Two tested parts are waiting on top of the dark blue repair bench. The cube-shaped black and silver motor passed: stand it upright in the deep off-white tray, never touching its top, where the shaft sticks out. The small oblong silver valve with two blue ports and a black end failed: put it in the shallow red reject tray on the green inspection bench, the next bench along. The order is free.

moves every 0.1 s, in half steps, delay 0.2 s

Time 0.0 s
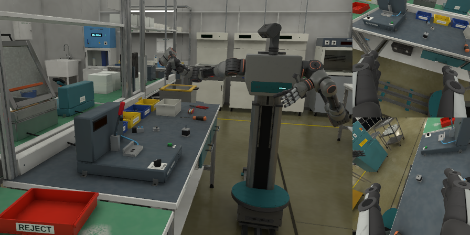C514 R504549770522547414404526490126t500425645i523574647m500574647r477574647e541565871 L646572676412548500498497600126t500576645i523426647m500426647r477426647e745604707

hold
Li500498499r500498499
Li500490495r500490495
Li500486493r500486493
Li500480489r500480489
Li500485491r500485491
Li500487491r500487491
Li500491493r500491493
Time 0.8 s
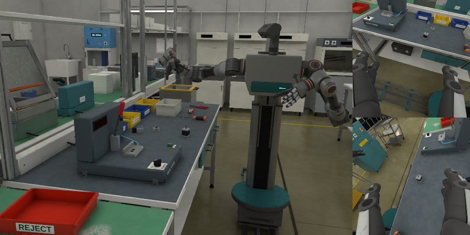C514 R504549770522547414404526490126t500425645i523574647m500574647r477574647e541565871 L646572676412548500498497600126t500576645i523409638m500426647r477409638e745604707

hold
hold
E509500
E531500
E563500
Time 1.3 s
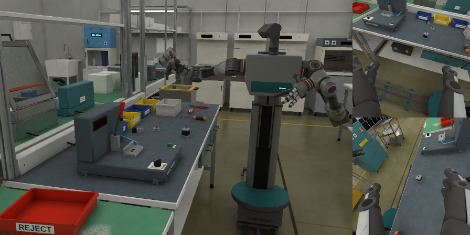C514 R504549770522547414404526490126t500425645i523574647m500574647r477574647e541565871 L646572676412548500498497600126t500576645i523398630m500426647r477398630e745604707

E596499
E622499
E638499
E641499
E631499
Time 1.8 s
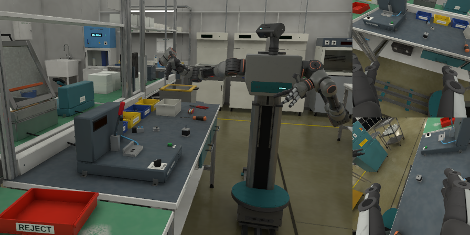C514 R504549770522547414404526490126t500425645i523574647m500574647r477574647e541565871 L646572676412548500498497600126t500576645i523398630m500426647r477398630e745604707

E609500
E577500
hold
hold
hold
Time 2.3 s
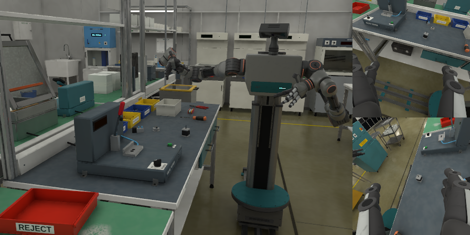C514 R504549770522547414404526490126t500425645i523574647m500574647r477574647e541565871 L646572676412548500498497600126t500576645i523398630m500426647r477398630e745604707

hold
hold
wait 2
R509516485505504502500t500504500i500496500m500496500r500496500 L507500497500492500500
R520532468512508502500t500505500i500495500m500495500r500495500 L516502491501484497500
R530548451517512504500 L527504487503476497500
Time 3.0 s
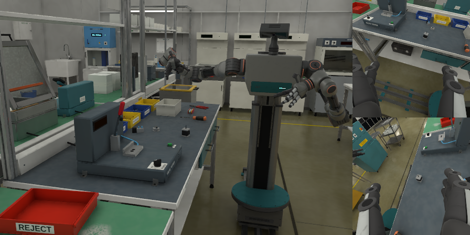C514 R504549770522547414404526490126t500425645i523574647m500574647r477574647e541565871 L646572676412548500498497600126t500576645i523398630m500426647r477398630e745604707

R537562437522514506500t500503500i500496500m500496500r500496500 L534504482502470495500
R539570432524514505500t500503500i500496500m500496500r500496500 L535504479502466495500
R539574430524516505500t500503500i500496500m500496500r500496500e468458480 L535504479502464495500
R539576430524518505500t500503500e459456469 L536504481502464495500
R537576431524518505500e446450453 L537506479501464493500e518498508
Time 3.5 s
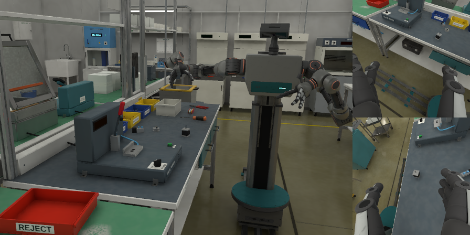C514 R512564755511562422403523505118t500431645i523566647m500566647r477566647e539559871 L654573671417551480474496596126t500576645i523398630m500426647r477398630e753604710

R533578433526516507500t500511502i500494501m500494501r500494501e435450431 L535506479501466493500
R530580431526516507500t500501500i500500499m500500499r500500499 L535504479502466495500
R527582433526516505500t500509502i500495501m500495501r500495501 L534504478502464495500
R521584435524516505500t500497498i500503499m500503499r500503499 L535506479501464493500
R515586440525516507500 L535504479501464493500
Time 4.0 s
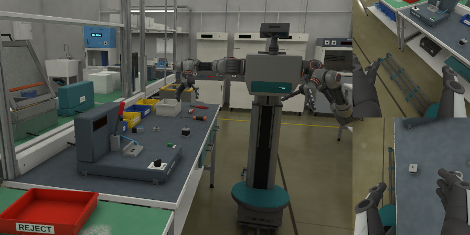C514 R521587736495579438404514525105t500438646i523561647m500561647r477561647e523546855 L664575665431556454443496582126t500576645i523398630m500426647r477398630e758603711

R507584448524516505500t500495498 L535504479502464495500e494496491
R501568459519514505500 L533504480502466495500
R496550474512510504500 L531504481502468495500
R495526489507504501500 L524502486500474496500
L518500491501480497500e504484490
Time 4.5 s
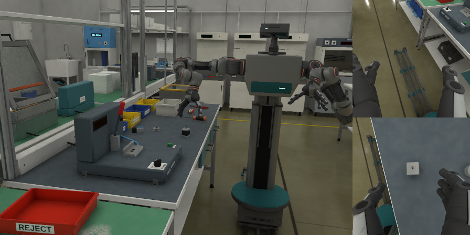C514 R524610721484590459408502540110t500435645i523564647m500564647r477564647e510543824 L674576658453560435418498557126t500576645i523398630m500426647r477398630e758601709

L509500496
L504502498
L500502500499500498500
hold
R500500500
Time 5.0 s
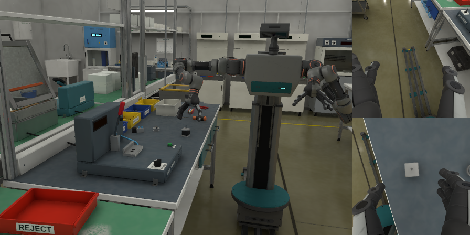C514 R524613720482591462409500542111t500435645i523564646m500564646r477564646e509543820 L679577656465561429410499544126t500576645i523398630m500426647r477398630e759599708

R500502500t500504500i500497500m500497500r500497500
R498510494t500510500i500491500m500491500r500491500
R495522489t500513500i500488500m500488500r500488500
R492538486500502500500t500510500i500488500m500488500r500488500 L499500498
R488548481i500488500m500488500r500488500
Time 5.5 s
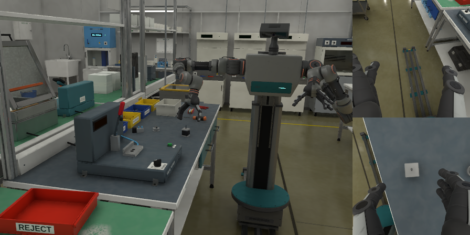C514 R524614720482591462409500542104t500438645i523560646m500560646r477560646e509543819 L679577656465561429410500544126t500576645i523398630m500426647r477398630e759599707

R488552477t500504500i500487500m500487500r500487500
R489552479t500505500i500488500m500488500r500488500
R491544482t500507500i500488500m500488500r500488500
R492534486t500509500i500488500m500488500r500488500
R496524491t500510500i500488500m500488500r500488500
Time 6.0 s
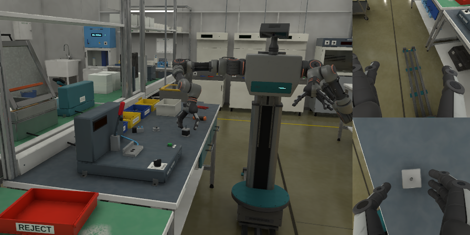C514 R521627714482591462410500543075t500448645i523541646m500541646r477541646e508545811 L679577656465561429410500544126t500576645i523398630m500426647r477398630e759599707

R498514494t500510500i500488500m500488500r500488500
Rt500511500i500495500m500495500r500495500
R500502500t500512500i500499500m500501500r500501500
Rt500512500i500502500m500502500
Rt500512500r500502500
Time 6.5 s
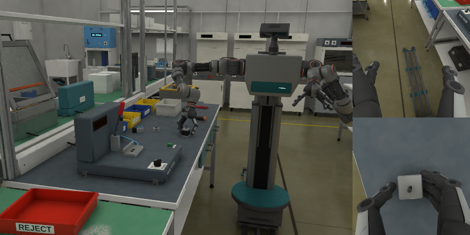C514 R519633712482591462410500543048t500461645i523526647m500526647r477526647e507546807 L679577656465561429410500544126t500576645i523398630m500426647r477398630e759599707

Rt500505498i500495499m500494499r500494499
Rt500513496i500489498m500488498r500488498
Rt500522491i500483496m500484496r500483496
Rt500526490m500485496
R500498500t500528489i500484496m500485496r500485496
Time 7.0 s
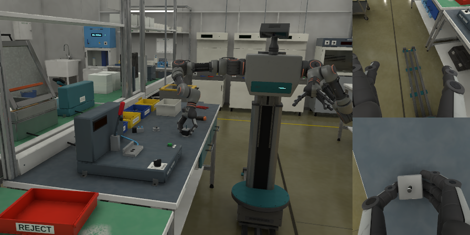C514 R520633712482591462410500543037t500471645i523525646m500525646r477526646e507546807 L679577656465561429410500544126t500576645i523398630m500426647r477398630e759599707

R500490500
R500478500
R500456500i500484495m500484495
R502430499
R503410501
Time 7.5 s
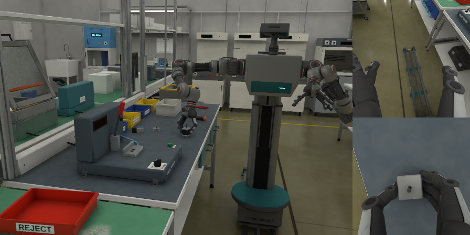C514 R519631712482591462410500543035t500471644i523524647m500524647r477524646e507546807 L679577656465561429410500544126t500576645i523398630m500426647r477398630e759599707

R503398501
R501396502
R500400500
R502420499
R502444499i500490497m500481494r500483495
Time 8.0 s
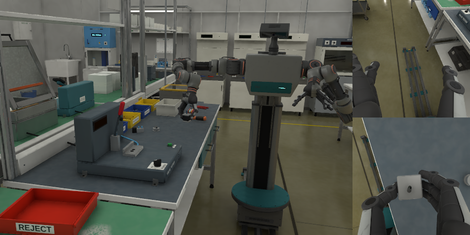C514 R520607712482591462410500543035t500471644i523524647m500524647r477524647e508542814 L679577656465561429410500544126t500576645i523398630m500426647r477398630e759599707

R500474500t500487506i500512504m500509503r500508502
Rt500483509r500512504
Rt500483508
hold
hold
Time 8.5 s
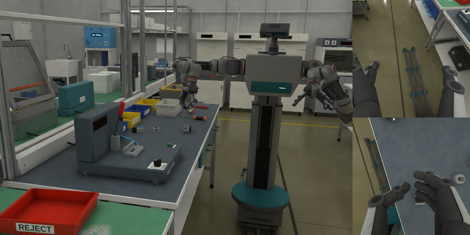C514 R520594712482591462410500543014t500485642i523517645m500517645r477517645e508541814 L679577656465561429410500544126t500576645i523398630m500426647r477398630e759599707

hold
R500500500t500498501i500502501m500502501r500502500
Rt500489503i500514502m500511503r500514502
Rt500471505i500536503m500528504r500536503
Rt500458502i500564491m500542501r500564492
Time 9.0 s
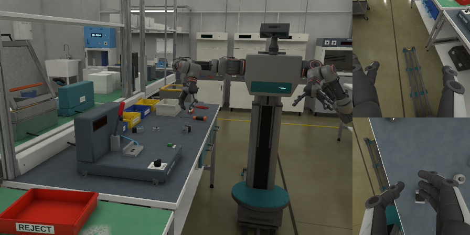C514 R520594712482591462410500543029t500476645i523523647m500523647r477523647e508541814 L679577656465561429410500544126t500576645i523398630m500426647r477398630e759599707

Rt500460498i500559486m500540497r500559486
Rt500472496i500539484m500527496r500539484
Rt500484496
Rt500490497i500512491r500510492
Rt500494498r500509493
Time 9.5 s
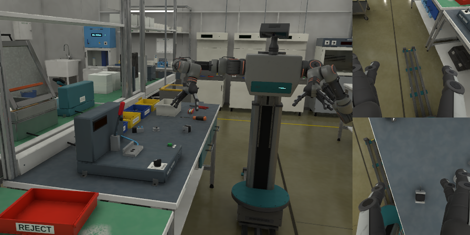C514 R520594712482591462410500543122t500431647i523592637m500571648r477593637e508541814 L679577656465561429410500544126t500576645i523398630m500426647r477398630e759599707

R499500503502500499500t500501499i500506495m500496500
R497500510509500496500t500509500m500490500
R497500514517502493500t500511499m500489499
R495502519523502488500t500510499m500490499
R494504522529502486500t500508499m500490499
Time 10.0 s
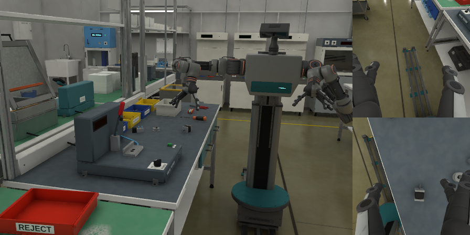C514 R520594714484593466410500543117t500431646i523600632m500567647r477603629e508541814 L679577656465561429410500544126t500576645i523398630m500426647r477398630e759599707

R496508521533502486500t500507500m500488500
R497510519535504486500t500506500m500488500
R497514514534504484500t500506500m500488500
R496516510533502485500t500507500m500495500
R495518509533502486500t500508499m500495500
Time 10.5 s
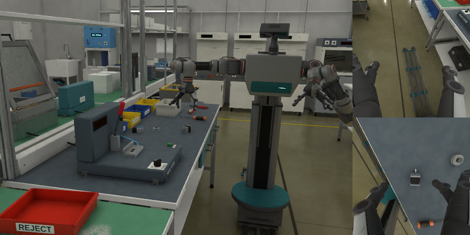C514 R519596720496600495411499545089t500442645i523599632m500550646r477603629e507541806 L679577656465561429410500544126t500576645i523398630m500426647r477398630e759599707

R497520508533502486500t500509499
R499522507533504486500t500504500m500498500
R498522505535504486500t500506501i500502498m500485499r500498502
R497522503535502486500t500500501i500504497m500499500r500499500
R496524502533502486500t500503500m500502500
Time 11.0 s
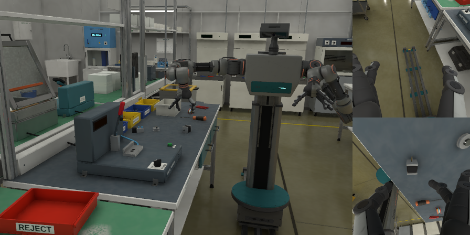C514 R518601723511596527412497547074t500451645i523599632m500543646r477603629e508543792 L679577656465561429410500544126t500576645i523398630m500426647r477398630e759599707

R498528501533502486500t500503499r500501499
R498528501533502485500e517510437
R498532501533502485500r500503498e522500437
R500532500528502489500r500504496e522496437
R500534500519502494500r500502498e519498451
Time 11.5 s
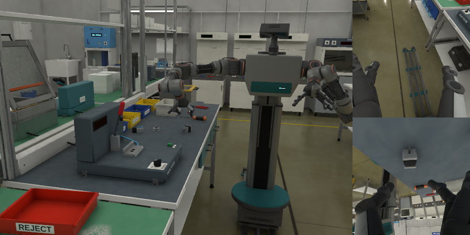C514 R517608724526579555412495548069t500455645i523602629m500542646r477600632e512547775 L679577656465561429410500544126t500576645i523398630m500426647r477398630e759599707

R497530499510502498500e514500471
R498516501
hold
R500500500
hold
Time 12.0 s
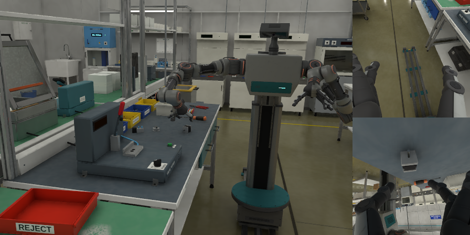C514 R517615724530570565413493549069t500456645i523603629m500543646r477602629e516547763 L679577656465561429410500544126t500576645i523398630m500426647r477398630e759599707

R503504501
R503512503
R503522507
R507536512
R508546514499500498500
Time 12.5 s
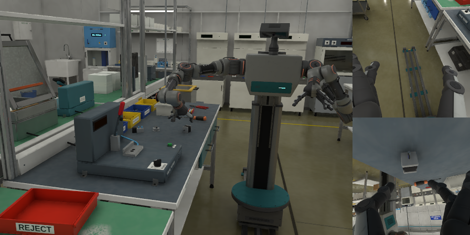C514 R518617725530570564413493548069t500456645i523603629m500543646r477603629e516548764 L679577656465561429410500544126t500576645i523398630m500426647r477398630e759599707

R508548514
R508546514
R507538512
R504526509
R502516506
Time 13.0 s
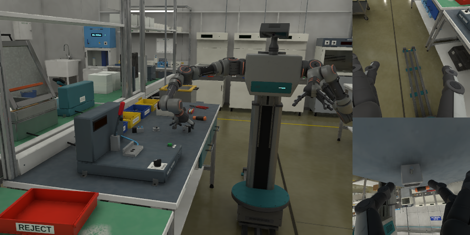C514 R520629729530570565413493548069t500456645i523603629m500543646r477603629e516553765 L679577656465561429410500544126t500576645i523398630m500426647r477398630e759599707

R502510504
R501504502500498500500
hold
hold
Rt500504500m500496500
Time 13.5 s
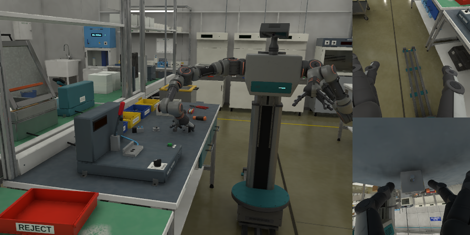C514 R520633730530570565412493548069t500456645i523603629m500543646r477603629e516555765 L679577656465561429410500544126t500576645i523398630m500426647r477398630e759599707

Rt500510500m500490500
Rt500512500m500488500
Rt500512500m500488500
Rt500512500m500488500
Rt500511500m500489500
Rt500503499i500499501m500494498r500499501
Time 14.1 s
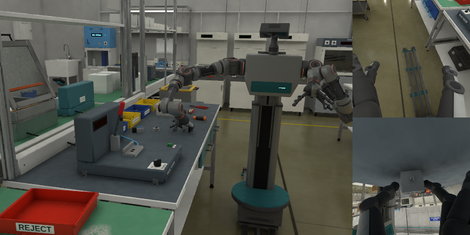C514 R520633730530570565412493548045t500467645i523603629m500530647r477603629e516555765 L679577656465561429410500544126t500576645i523398630m500426647r477398630e759599707

Rt500509497i500496503m500481494r500495504
Rt500519492i500494505m500466485r500494505
Rt500525490i500494505m500461481r500494505
Ri500494505m500463482r500494505
Rt500527489i500494505m500460480r500494505
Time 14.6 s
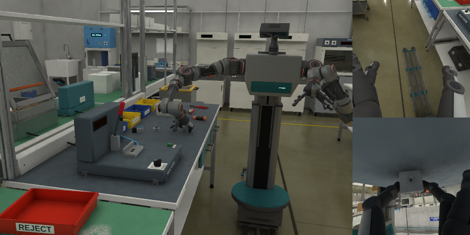C514 R520633730530570565412493548035t500473644i523598633m500525646r477598633e516555765 L679577656465561429410500544126t500576645i523398630m500426647r477398630e759599707

Ri500493505r500493505
Ri500494504r500493504
hold
R500496500i500496502r500495503
R500490500i500496502r500493504
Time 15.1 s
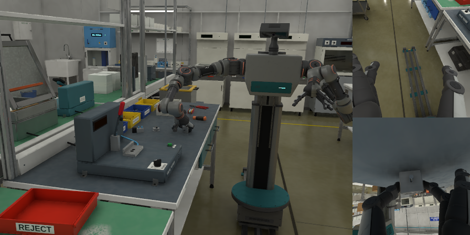C514 R520633730530570565412493548034t500473644i523589640m500525646r477588640e516555765 L679577656465561429410500544126t500576645i523398630m500426647r477398630e759599707

R500480500499502503500i500495502
R500466500493502505500i500495503r500496502
R499458498487500510500i500495503r500498501
R499462498480500515500
R499468498473500518500
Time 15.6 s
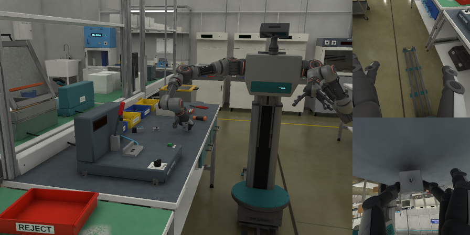C514 R520626730527575561413492549034t500473644i523582644m500525646r477581644e513550770 L679577656465561429410500544126t500576645i523398630m500426647r477398630e759599707

R499472498471500518500
R500476496471500518500
R501478493469500519500
R500480494469500519500
R499482492471500518500
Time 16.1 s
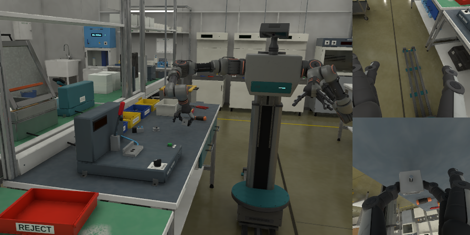C514 R520620728513591540414490550034t500473644i523580645m500525646r477580644e509544783 L679577656465561429410500544126t500576645i523398630m500426647r477398630e759599708

R497486488471502518500
R497490488471502518500
R499494487471500518500
R499496487469500519500
R497498488469500519500
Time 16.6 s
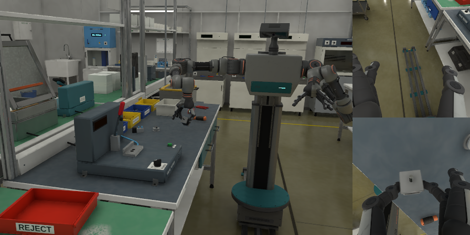C514 R519617725495599512416490554034t500473644i523580645m500525646r477580644e507542797 L679577656465561429410500544126t500576645i523398630m500426647r477398630e759599707

R497502488471500518500
R497506488471500518500
R498510490469500519500
R501514491470500521500
R500516496472500520500
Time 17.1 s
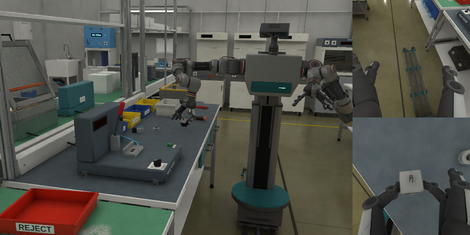C514 R518619720477596482418491557034t500473644i523580645m500525646r477580644e507543807 L679577656465561429410500544126t500576645i523398630m500426647r477398630e759599707

R501518497471500518500
R501522497469500519500
R501524497470500521500
R502528499473500518500
R503530501479500513500
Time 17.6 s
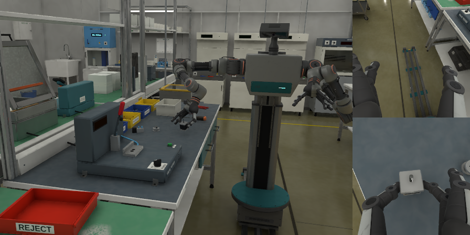C514 R517624718460580456420492559034t500473644i523580645m500525646r477580644e508544813 L679577656465561429410500544126t500576645i523398630m500426647r477398630e759599707

R501530502490500508500
R500524500497500503500
R501518502
R501508502
R501502502
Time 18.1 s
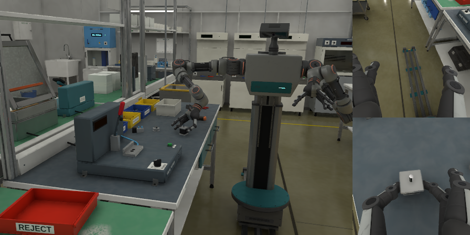C514 R517632718454571446420493560034t500473644i523580645m500525646r477580644e508546810 L679577656465561429410500544126t500576645i523398630m500426647r477398630e759599707

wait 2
Rt500524491i500501499m500463483r500499500
Rt500511497m500482495
Rt500499500i500500501m500500501r500501500
Rt500499500i500500501m500501500r500501500
R499502498t500498500i500499501m500501500
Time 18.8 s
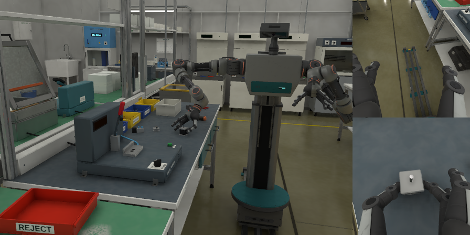C514 R517632718454571447420493560035t500473644i523580644m500526646r477579645e508546810 L679577656465561429410500544126t500576645i523398630m500426647r477398630e759599707

Rt500498500i500501499m500501499
R501494502t500496500i500501499m500503499
R504486505t500489501i500511493m500511500r500510494
R508468510502498499500t500484501i500520487m500515500r500516490
R512450514505498496500t500482501i500517489m500518501r500516489
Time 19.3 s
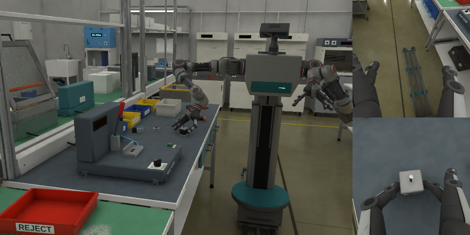C514 R517631718454571447420493560042t500469644i523577647m500530646r477581644e508546810 L679577656465561429410500544126t500576645i523398630m500426647r477398630e759599707

R511442517514498486500i500517487m500512500r500511492
R511440517521496478500i500512491r500508494
R512442513523494476500i500511491
R508450510523494476500r500503497e506500521
R500474506518496480500i500504496e504504509
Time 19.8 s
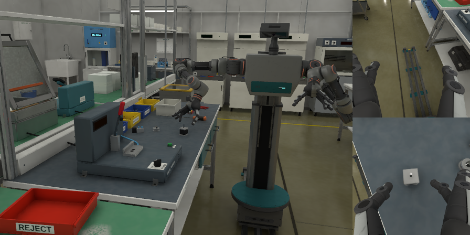C514 R521617722464581455418495557079t500451645i523596635m500548647r477601631e509543820 L679577656465561429410500544126t500576645i523398630m500426647r477398630e759599708

R493500505514496486500i500503497r500503497
R494506502508498493500i500503497r500503498
R498504501i500503498
hold
Ri500503497
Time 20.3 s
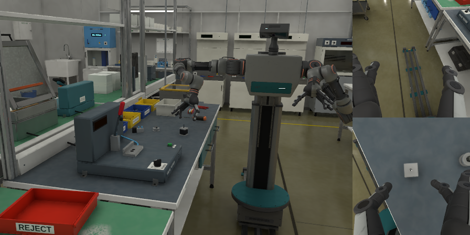C514 R521613724477591465416500554081t500450645i523599632m500549646r477601631e509543822 L679577656465561429410500544126t500576645i523398630m500426647r477398630e759599707

Rt500499500
Rt500495501i500497502m500504501r500497503
Rt500487502i500488509m500511502r500488509
Rt500480501i500478514m500520501r500479514
Rt500481500i500476514m500520500r500479513
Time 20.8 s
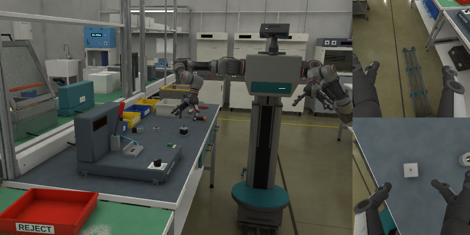C514 R521613724477591465416499554086t500447646i523600631m500551647r477601631e509543822 L679577656465561429410500544126t500576645i523398630m500426647r477398630e759599707

Rt500488499m500514498r500482509
Rt500492498
hold
hold
R496510495t500501499i500496500m500497500r500497500
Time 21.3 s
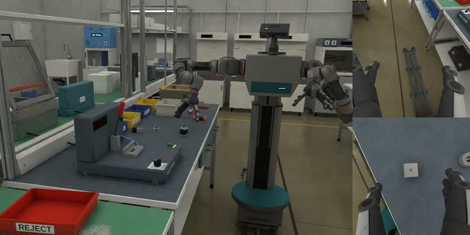C514 R521613724477591465416499554126t500427646i523575646m500573647r477575646e509543822 L679577656465561429410500544126t500576645i523398630m500426647r477398630e759599707

R494522490t500508500i500491500m500491500r500491500
R492536486499500498500t500512500i500488500m500488500r500488500
R489546483t500511500i500488500m500489500r500489500
R487552479t500508500i500489500m500489500r500489500
R487552479t500507500i500489500m500489500r500489500
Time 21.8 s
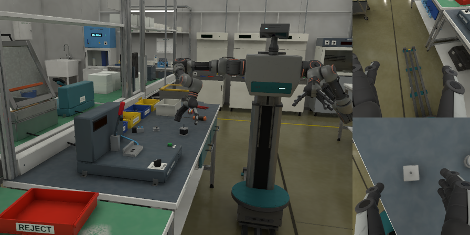C514 R520620722477591465416500554111t500434646i523564647m500563647r477563647e509544819 L679577656465561429410500544126t500576645i523398630m500426647r477398630e759599707

R489544483i500489500m500488500r500489500
R493534488t500506499i500489500m500488500r500489500
R494522491t500507499i500488500m500488500r500489500
R497512497t500508499i500488500m500488500r500488500e497496488
R499504498t500509500i500488500m500488500r500488500
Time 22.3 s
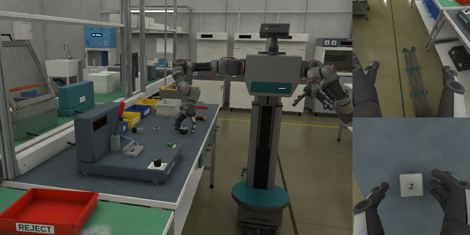C514 R517632717477591465416500554085t500443645i523547647m500546647r477547647e508545811 L679577656465561429410500544126t500576645i523398630m500426647r477398630e759599707

Rt500510500i500488500m500488500r500488500
Rt500511500i500488500m500488500r500488500
R500500500t500511500i500488500m500488500r500488500
Rt500510500i500495500m500495500r500494500
Rt500512500i500500499m500500499r500499500
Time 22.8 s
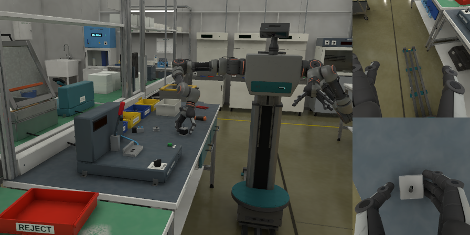C514 R516632717477591464416500554055t500456645i523529647m500529647r477530647e507545809 L679577656465561429410500544126t500576645i523398630m500426647r477398630e759598708

Rt500512500i500502500
Rt500512500m500502500
Rt500502499i500497500m500497500r500496499
Rt500510497i500490498m500490499r500490498
Rt500520492i500485496m500485496r500484496
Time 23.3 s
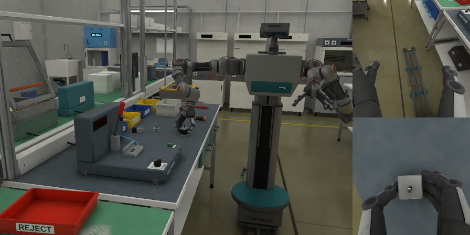C514 R517632716477591464416500554039t500471645i523528647m500528646r477527647e507545809 L679577656465561429410500544126t500576645i523398630m500426647r477398630e759598708

R500492500t500527489i500484495m500484495r500483495
R500478500i500486496m500486496r500485496
R500454500t500528489i500485496m500484496r500484495
R500434500
R501412502500502500500
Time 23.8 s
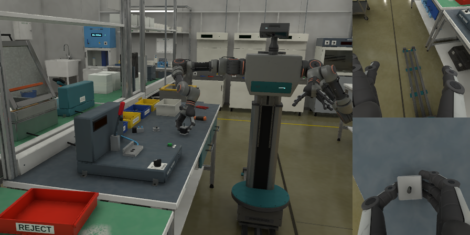C514 R516629716477591465416500554035t500471644i523524646m500524646r477524647e508544810 L679577656465561429410500544126t500576645i523398630m500426647r477398630e759598708

R503396501
R500394500
R500400500
R500420500
R500442500
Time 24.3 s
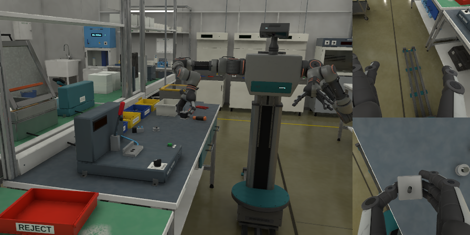C514 R516604717477591465416500555035t500471644i523524647m500524647r477524647e508542817 L679577656465561429410500544126t500576645i523398630m500426647r477398630e759598708

R499470498
hold
R502498499
hold
hold
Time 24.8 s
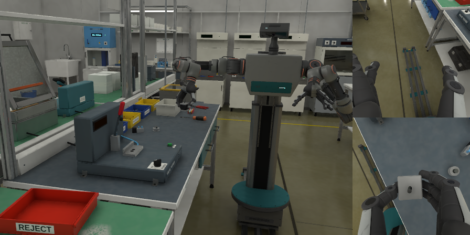C514 R516594717477591465416500555035t500471644i523524647m500524647r477524647e508541818 L679577656465561429410500544126t500576645i523398630m500426647r477398630e759598708

hold
B500500498
B501500493
B503500487
B504500479
B505500472
Rt500526490i500484495m500483495 B506500465
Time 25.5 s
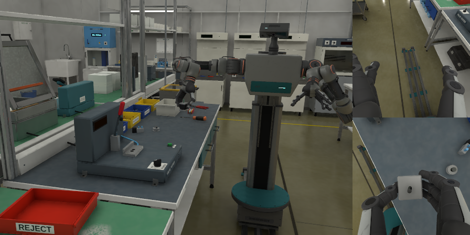C514 R515594719476591465418500557035t500471644i523524647m500524647r477524647e509541820 L676577655464561430411500546126t500576645i523398630m500426647r477398630e757598705

B508501459
B509501453
B510501447
B511502442
B513503437
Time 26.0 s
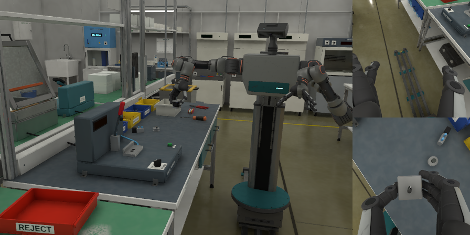C514 R503594738471591469427500568035t500471644i523524647m500524647r477524647e511541839 L653577652454561436419500558126t500576645i523398630m500426647r477398630e741598690

B514504433
B515504429
B515506426
B515507423
B516508421
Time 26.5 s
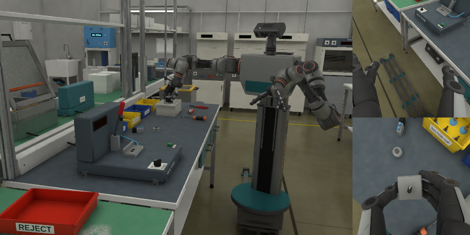C514 R491594774465591477446500584035t500471644i523524647m500524647r477524647e524541870 L615577653439561449436500577126t500576645i523398630m500426647r477398630e709598668

B516510419
B516510418
B515511419
B513513419
B512513420
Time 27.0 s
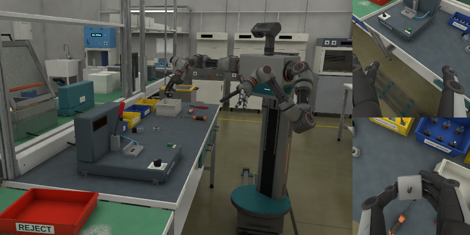C514 R491594819459591489474500597035t500471644i523524647m500524647r477524647e552541900 L571577665427561470463500593126t500576645i523398630m500426647r477398630e666598651

B512513422
B510514424
B509514427
B508513431
R502498500 B506512435
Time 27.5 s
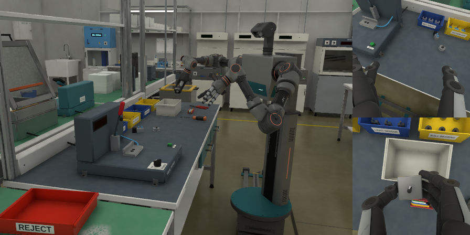C514 R507594860458591502505500600035t500471644i523524647m500524647r477524647e591541918 L537577689421562494493500600126t500576645i523398630m500426647r477398630e623598646

B505511439
B504510444
B503509450
B502508456
B502507462
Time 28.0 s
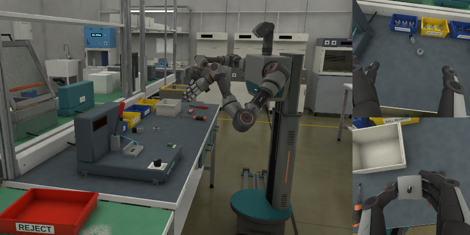C514 R532594888459591512529500596035t500471644i523524647m500524647r477524647e627541924 L519577715422561514518500598126t500576645i523398630m500426647r477398630e591598653

B502506469
B500504476
B500503482
B501502489
hold
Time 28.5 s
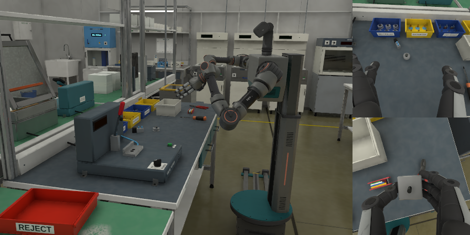C514 R549594901462591518542500591035t500471644i523524647m500524647r477524647e648541923 L512577731425562524531500595126t500576645i523398630m500426647r477398630e575598660

hold
hold
hold
hold
Rt500526491m500482494
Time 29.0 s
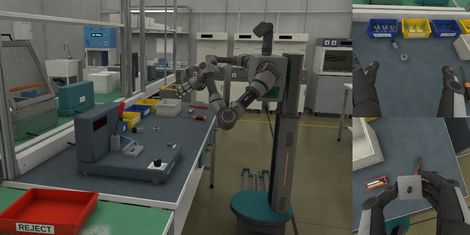C514 R551594902462591518544500590035t500471644i523524647m500524647r477524647e650541923 L511577734425561526533500594126t500576645i523398630m500426647r477398630e573598661

hold
hold
R499498496
R484498488
R465500476
R444500461500496500500
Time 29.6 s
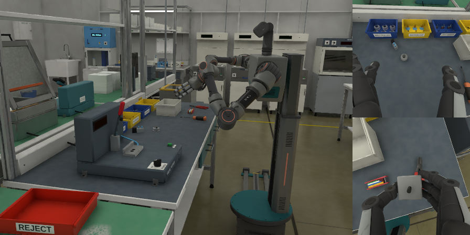C514 R551594902462591518544500590035t500471644i523524647m500524647r477523647e650541923 L511577734425561526533500594126t500576645i523398630m500426647r477398630e573598661

R429500451500492500500
R421500444500490500500
R419500443500488500500
R419500443501486502500
R417502444501484502500e412494472
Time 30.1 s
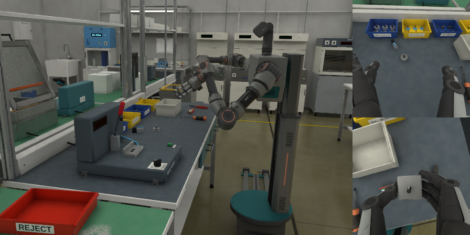C514 R533595890461591516538500592035t500471644i523524647m500524647r477523647e630540922 L511577734425561526533500595126t500576645i523398630m500426647r477398630e573598661

R417502444501484502500e413494467
R419502443501484502500e415496462
R419504443501484502500
R419506443501484502500
R422514446501486502500
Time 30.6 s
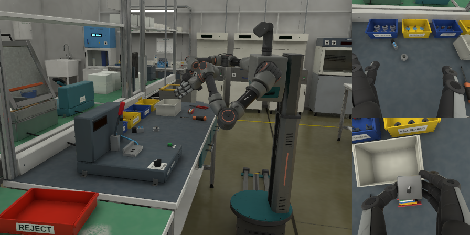C514 R509596874459591510524500597035t500471644i523524647m500524647r477523647e605539913 L511577734425561526533500594126t500576645i523398630m500426647r477398630e573598661

R429522451501488502500
R451528465500492500500
R474528482499494502500
R490518494
hold
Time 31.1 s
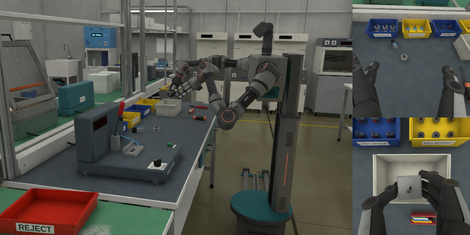C514 R491603861459591506513500599035t500471644i523524647m500524647r477523647e587542901 L511577734425561526533500595126t500576645i523398630m500426647r477398630e573598661

R502496501500500500500
hold
R500500500
R498512501
R494528502
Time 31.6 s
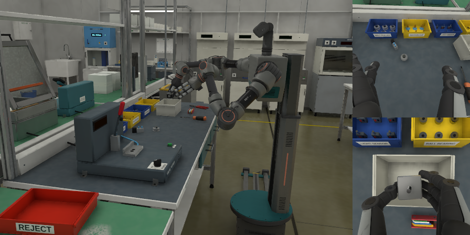C514 R490604861458591505512500599035t500471644i523524647m500524647r477523647e586543900 L511577734425561526533500594126t500576645i523398630m500426647r477398630e573598661

R490546503
R488560503
R490568503
R494566502
R499556502
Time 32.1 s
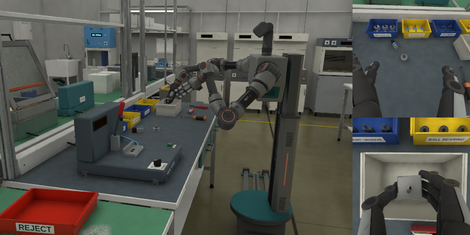C514 R488617861458591505512500599035t500471644i523524647m500524647r477523647e584548898 L511577734425561526533500594126t500576645i523398630m500426647r477398630e573598661

R501544502
R499530498
R499520498
R502512499
R502506499
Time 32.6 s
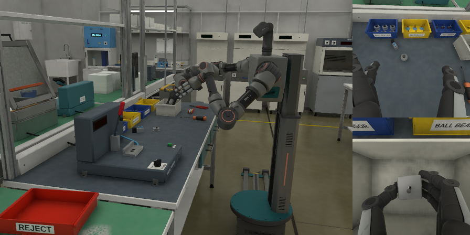C514 R487630862458591505512500599035t500471644i523524647m500524647r477523647e582555896 L511577734425561526533500594126t500576645i523398630m500426647r477398630e573598661

hold
hold
hold
Rt500520494i500488497m500487496r500488497 L482510501498494501500t500497500m500503500e494490493
Rt500507499i500496499m500495499r500496499 L459522501498488499500t500492500m500509500e489480490
Rt500499500i500501500m500501500r500501500 L438536500496482499500t500488500m500512500e482476496
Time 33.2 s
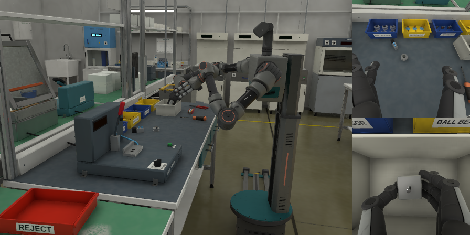C514 R487632861458591505512500599035t500471644i523524647m500524646r477523647e582556895 L511577734425561526533500594126t500576645i523398630m500426647r477398630e573599661

R500498500t500499500r500501500 L423546500494478500500t500489500m500511500e476474504
R502492499t500499500i500502500m500502500r500502500 L415552500494476500500t500491500m500511500e469466506
R504482501t500499500i500502500m500502500r500502500e501484504 L413554498494474500500t500493500m500504500e463456510
R508468500t500495500i500507500m500507500r500507500 L412558496494474500500t500494500m500504500e460452515
R514452498t500488500i500513500m500513500r500513500 L415560498494474500500t500499500m500501500e459450523
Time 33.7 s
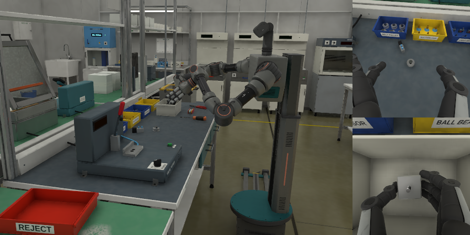C514 R487631861458591505512500599039t500468645i523525647m500525647r477525647e582556895 L493587734423563509516505599104t500562646i523398630m500441647r477398630e567591661

R522430496t500486500i500514500m500514500r500515500 L417562497493474498500t500498501i500501501m500514501r500501501e457452534
R531414498t500491500 L420564496493474498500t500502499i500500499m500501500r500500499e458454544
R545416496502500508500t500497500 L426568493494474500500t500497499m500500499e461456550
R559420495502498516500 L432568493494476500500t500490500i500501500m500512500r500501500e465458555
R573430493502496522500 L449556495496480499500t500499499i500497498m500498499r500497498e473470553
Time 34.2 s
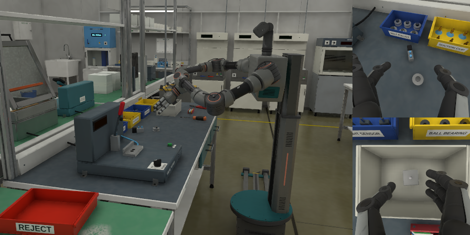C514 R492615861457590505513500599065t500457645i523539647m500539647r477540647e587547900 L469605732425564485490512599091t500558646i523398630m500450648r477398630e555578669

R583444492503496528500 L468540496498486501500t500499500i500498498r500498498e484482540
R591458492504496532500 L485522498498494501500e491490521
R597468491502496532500 Li500496496r500496496
R597478491501498529500 Li500497498m500499500r500497498
R591484492502498524500
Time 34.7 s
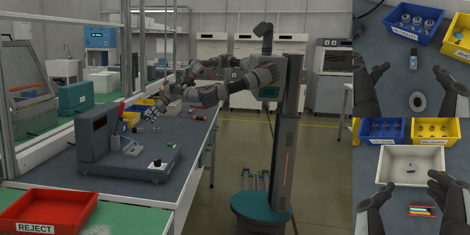C514 R512597859437577507510499600067t500456645i523541647m500541647r477542647e607541914 L457618730428563470475516595090t500555645i523402633m500448646r477402633e549571680

R573490493502498516500 L500502500i500496496r500496496
R550494495501498510500 Li500497497r500497497
R526498497
hold
hold
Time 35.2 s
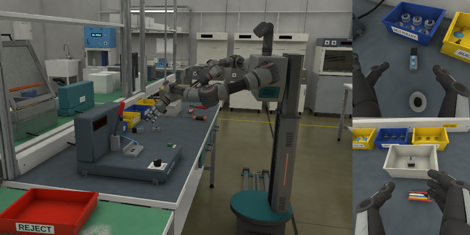C514 R534592857422562506508500600067t500456645i523541647m500541647r477542647e627542921 L457618730428563471475516595091t500555645i523399630m500446646r477399630e549571680

R498500499500500500500
hold
R500500500 L498500501t500498499m500504500
L494508500t500492499m500509500
L487518497t500489499m500513500e496494509
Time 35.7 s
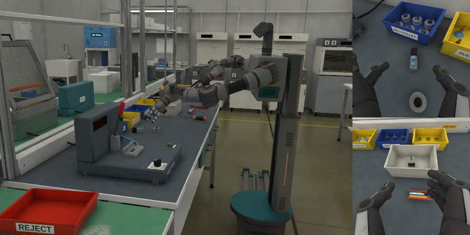C514 R535592857422562506508500600067t500456645i523541647m500541647r477542647e628542921 L457618730428563471475516595091t500555645i523398629m500446646r477398629e549571680

L478530494t500490500m500513500e492488517
L473538491t500493500m500512500e490488523
L471544493502500499500t500495500m500512500e489490530
L469544494t500494500m500512500e492488531
L473534493t500492500m500512500e492488531
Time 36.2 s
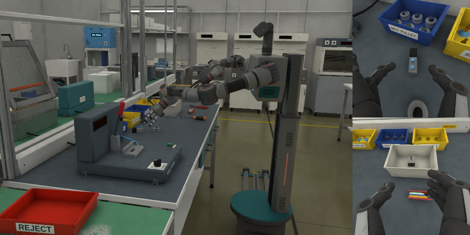C514 R535592857422562506508500600067t500456645i523541647m500541647r477542647e628542921 L452625729428563470475516595066t500545645i523398629m500462646r477398629e548569684

L480526495500500500500t500488500m500512500e495490526
L489518497t500488500m500512500e495494520
L493510496t500488500m500512500e497496511
Lt500488500m500505500
L500502500t500488500m500505500
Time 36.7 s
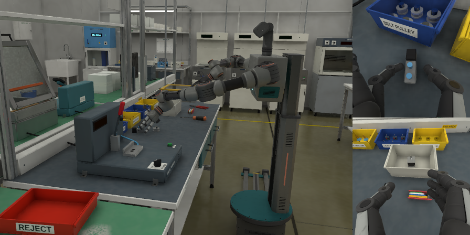C514 R535592857422562506508500600067t500456645i523541647m500541647r477542647e628542921 L446634727428563470474516595034t500532645i523398629m500481647r477398629e546566692

Lt500488500m500504500
Lt500498499m500505498
Lt500490496i500503503m500521491r500503503
Lt500481491i500506505m500535480r500506505
Lt500475487m500539475
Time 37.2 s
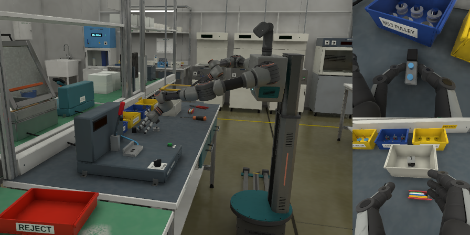C514 R535592857422562506508500600067t500456645i523541647m500541647r477542647e628542921 L446634727428563471474515595019t500521645i523398629m500484647r477398629e546566692

Li500506505m500537476r500506505
L500498500t500473487i500506505m500539475r500506505
L502490499t500474488i500507505r500507505
L506478498i500507505r500507505e494478491
L514458498e492462477
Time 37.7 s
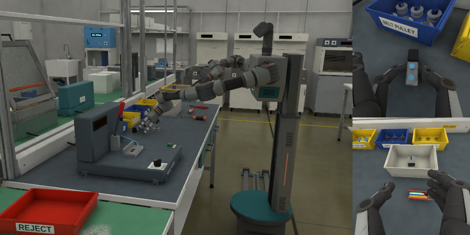C514 R535592857422562506508500600067t500456645i523541647m500541647r477542647e628542921 L446634727428563471475515595015t500520644i523405635m500487646r477405635e546566692

L522438496i500505503r500505503e496456460
L537422492500506500500i500503502r500503502
L554414492501514502500
L568420490501518502500i500502501r500502501
L580430489501520502500i500501500r500501500
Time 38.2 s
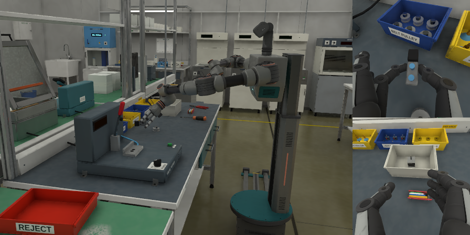C514 R535592857422562506508500600067t500456645i523541647m500541647r477542647e628542921 L451621726427563472476515596015t500520644i523413641m500487646r477413641e545557682

L591442490501524502500
L595452491499526502500i500502501r500502501
L599462490499524502500i500504502r500504502
L603470491501524502500
L605474491501526502500
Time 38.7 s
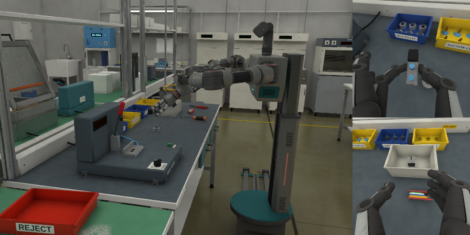C514 R535592857422562506508500600067t500456645i523541647m500541647r477542647e628542921 L474603724421561488497515599015t500520644i523415642m500487646r477415642e553546657

L605476491501524502500i500503501r500502501e547482434
L601476492501522502500e547486442
L595476493499518502500e542500449
L577482494498514501500i500502501r500502501e533500462
L555488496500510500500
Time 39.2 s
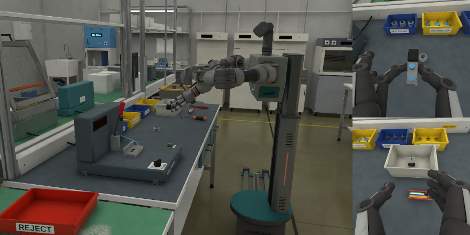C514 R535592857422562506508500600067t500456645i523541647m500541647r477542647e628542921 L502595722419558507519515597015t500520644i523421644m500487646r477419644e565541638

L529494499
L508498500
hold
hold
B500501500
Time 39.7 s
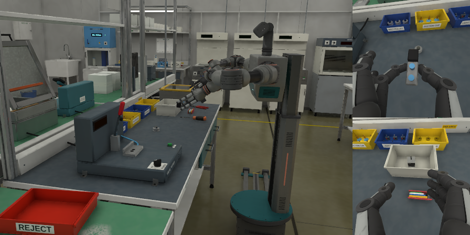C514 R535592857422562506508500600067t500456645i523541647m500541647r477542647e628542921 L515593721419558512526516595015t500520644i523422645m500487646r477421645e571541632

B500504500
B501510499
B502515499
B503520498
B503524498
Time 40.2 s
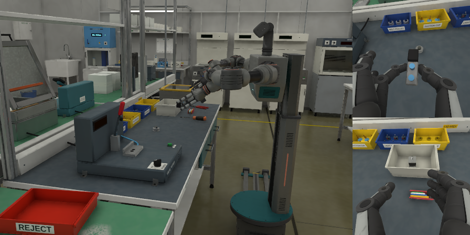C514 R535592855422562506508500600067t500456645i523541647m500541647r477542647e628542919 L515592719419558512526516595015t500520644i523422645m500487646r477421645e570541630

B503529497
L502498499 B504534497
B505538497
B505542497
B504546496
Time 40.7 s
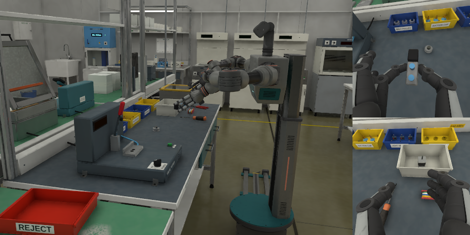C514 R532592840422562507509500600067t500456645i523541647m500541647r477542647e626542905 L511592704420558513527516595015t500520644i523422645m500487646r477421645e566541617

B505550496
B506553495
B506556495
B506560495
B506563495
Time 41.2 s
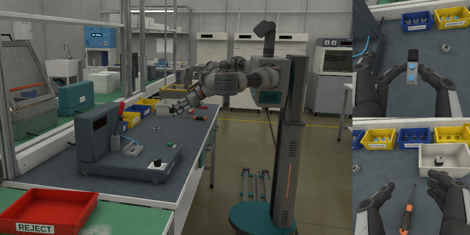C514 R528592815422562508510500599067t500456645i523541647m500541647r477542647e623542879 L504592680420558514528516595015t500520644i523422645m500487646r477421645e558541592

B506565495
B505566494
B505568494
B506570494
B505571494
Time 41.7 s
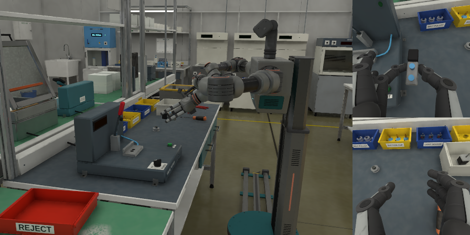C514 R522592782422562510513500599067t500456645i523541647m500541647r477542647e619542845 L496593647420558516530516594015t500520644i523422645m500487646r477421645e548541559

B504572494
B505573494
B505573494
B503572494
B503571494
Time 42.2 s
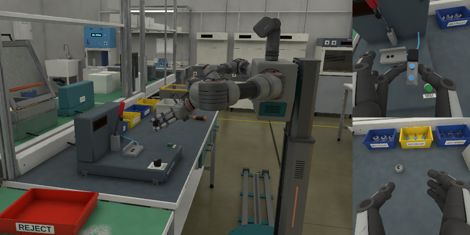C514 R516592745422562512515500599067t500456645i523541647m500541647r477542647e614542806 L487592611421558518533516593015t500520644i523422645m500487646r477421645e537541522

B504570494
B503569494
B502567494
B501565494
B501563495
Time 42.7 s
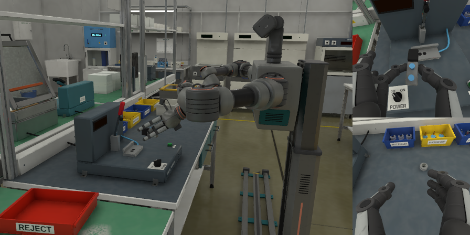C514 R510592709423562514517500599067t500456645i523541647m500541647r477542647e609542768 L477593576421558520535515592015t500520644i523422645m500487646r477421645e525541486

B502561495
B501558495
B500554495
B501550496
B501547496
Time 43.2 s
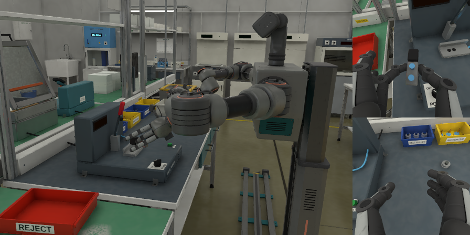C514 R505592678423562515519500598067t500456645i523541647m500541647r477542647e605542734 L470593545422558522537515592015t500520644i523422645m500487646r477421645e516541454

B500543496
B499539497
B499535498
B500530498
B500525497
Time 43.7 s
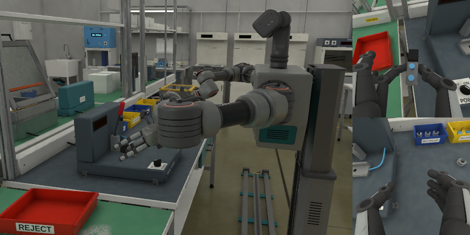C514 R501592654423562516521500598067t500456645i523541647m500541647r477542647e602542705 L464593521422558523538515591015t500520644i523422645m500487646r477421645e507541427

B500521498
B500516499
B500511499
B500506499
hold
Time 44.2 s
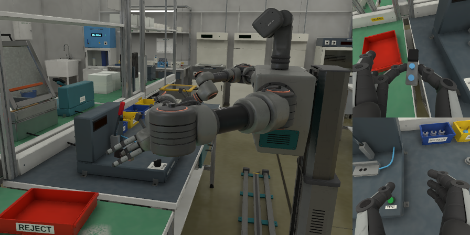C514 R499592644423562517521500598067t500456645i523541647m500541647r477542647e600542695 L461593512422558523539515591015t500520644i523422645m500487646r477421645e504541417

hold
hold
hold
hold
L481504491
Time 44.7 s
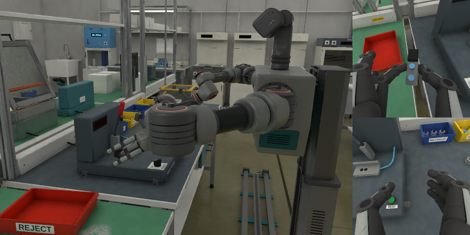C514 R500592644423562517521500598067t500456645i523541647m500541647r477542647e600542695 L461593512422558523539516591015t500520644i523422645m500487646r477421645e504541417

L457510481
L434516471499502498500
L417520463
L409522460499504498500
L406522457498504496500
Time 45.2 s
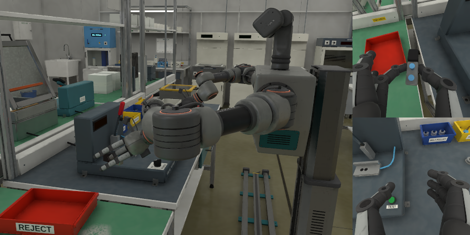C514 R500592644423562517521500598067t500456645i523541647m500541647r477542647e600542695 L450595507423559523539516591015t500520644i523423645m500487646r477421645e507542413

L406524457e501496497
L405524460499502498500
L406528462499504498500
L408536463499504498500
L413550469499504498500
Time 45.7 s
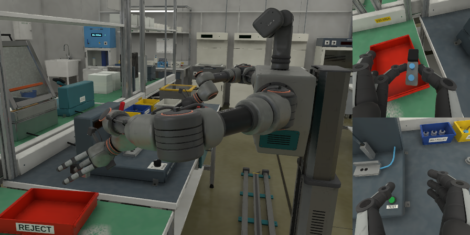C514 R500592644423562517521500598067t500456645i523541647m500541647r477542647e600542695 L424602496425561525542516589015t500520644i523423645m500487646r477421645e508542412

L421562477499502498500
L433574485
L446578495e470530547
L463572500
L476558504
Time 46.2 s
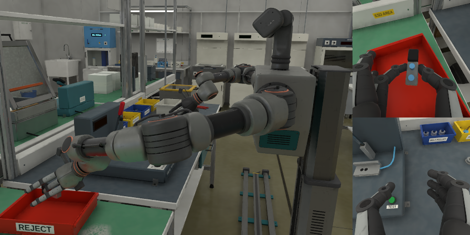C514 R499592644423562517521500598067t500456645i523541647m500541647r477542647e600542695 L402619489427563526545515588015t500520644i523423645m500487646r477421645e501548421

L486544504500500500500
L492530506
L495520504
L496510502
hold
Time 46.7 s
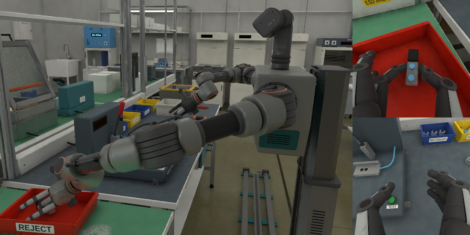C514 R500592644423562517521500598067t500456645i523541647m500541647r477542647e600542695 L397633490427563526545515588015t500520644i523423645m500487646r477421645e497555429

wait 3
Lt500487495m500522489
Lt500501500m500501500
Lm500499500
Lt500501500m500499500
Lt500501500m500499500
L500498500t500502500m500499500
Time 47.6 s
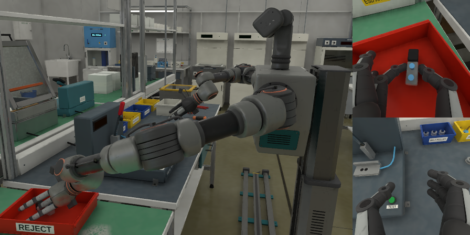C514 R500592644423562517521500598067t500456645i523541647m500541647r477542647e600542695 L397633490427563526545515588019t500522644i523423645m500486647r477421645e496556430

L502492499t500510500i500490495m500488499r500490495
L506482498t500515500i500486492m500481499r500486492
L513464495i500483489m500484500r500487492
L521446489t500507500i500487491m500491500r500491494
L534428483t500501500i500489492r500491493
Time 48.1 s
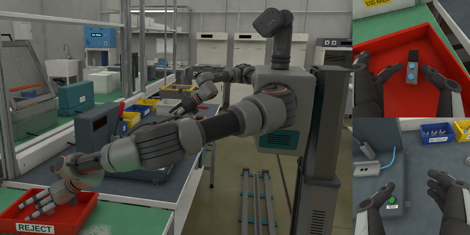C514 R499592644423562517521500598067t500456645i523541647m500541647r477542647e600542695 L398630490427563526545516588043t500532644i523413640m500472646r477411640e497555429

L545416477r500492494
L554416473i500495496e545454436
L557424471r500496496e545456442
L549440477i500498498r500497497e542472454
L534460483
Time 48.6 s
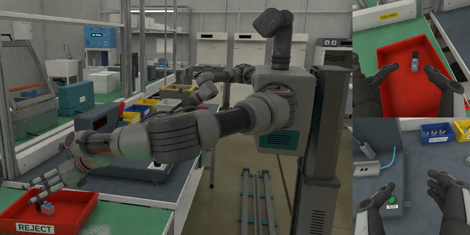C514 R500592644423562517521500598067t500456645i523541647m500541647r477542647e600542695 L409609484426563526544516588051t500535644i523399631m500467646r477400632e505545415

L518482490
hold
hold
hold
hold
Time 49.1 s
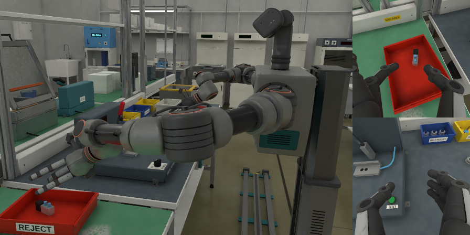C514 R499592644423562517521500598067t500456645i523541647m500541647r477542647e600542695 L415602481427563526545515588051t500535644i523398629m500467646r477398629e512541407

L500498500
hold
L500500500
hold
hold
hold
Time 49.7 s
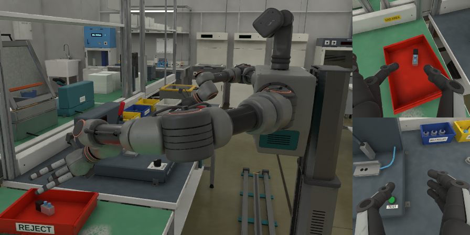C514 R500592644423562517521500598067t500456645i523541647m500541647r477542647e600542695 L415602481427563526545515588051t500535644i523398629m500467646r477398629e512541407

hold
hold
hold
hold
hold
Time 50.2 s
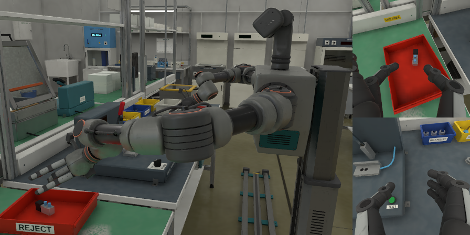C514 R500592644423562517521500598067t500456645i523541647m500541647r477542647e600542695 L416602481427563526545515588051t500535644i523398629m500467646r477398629e512541407

done
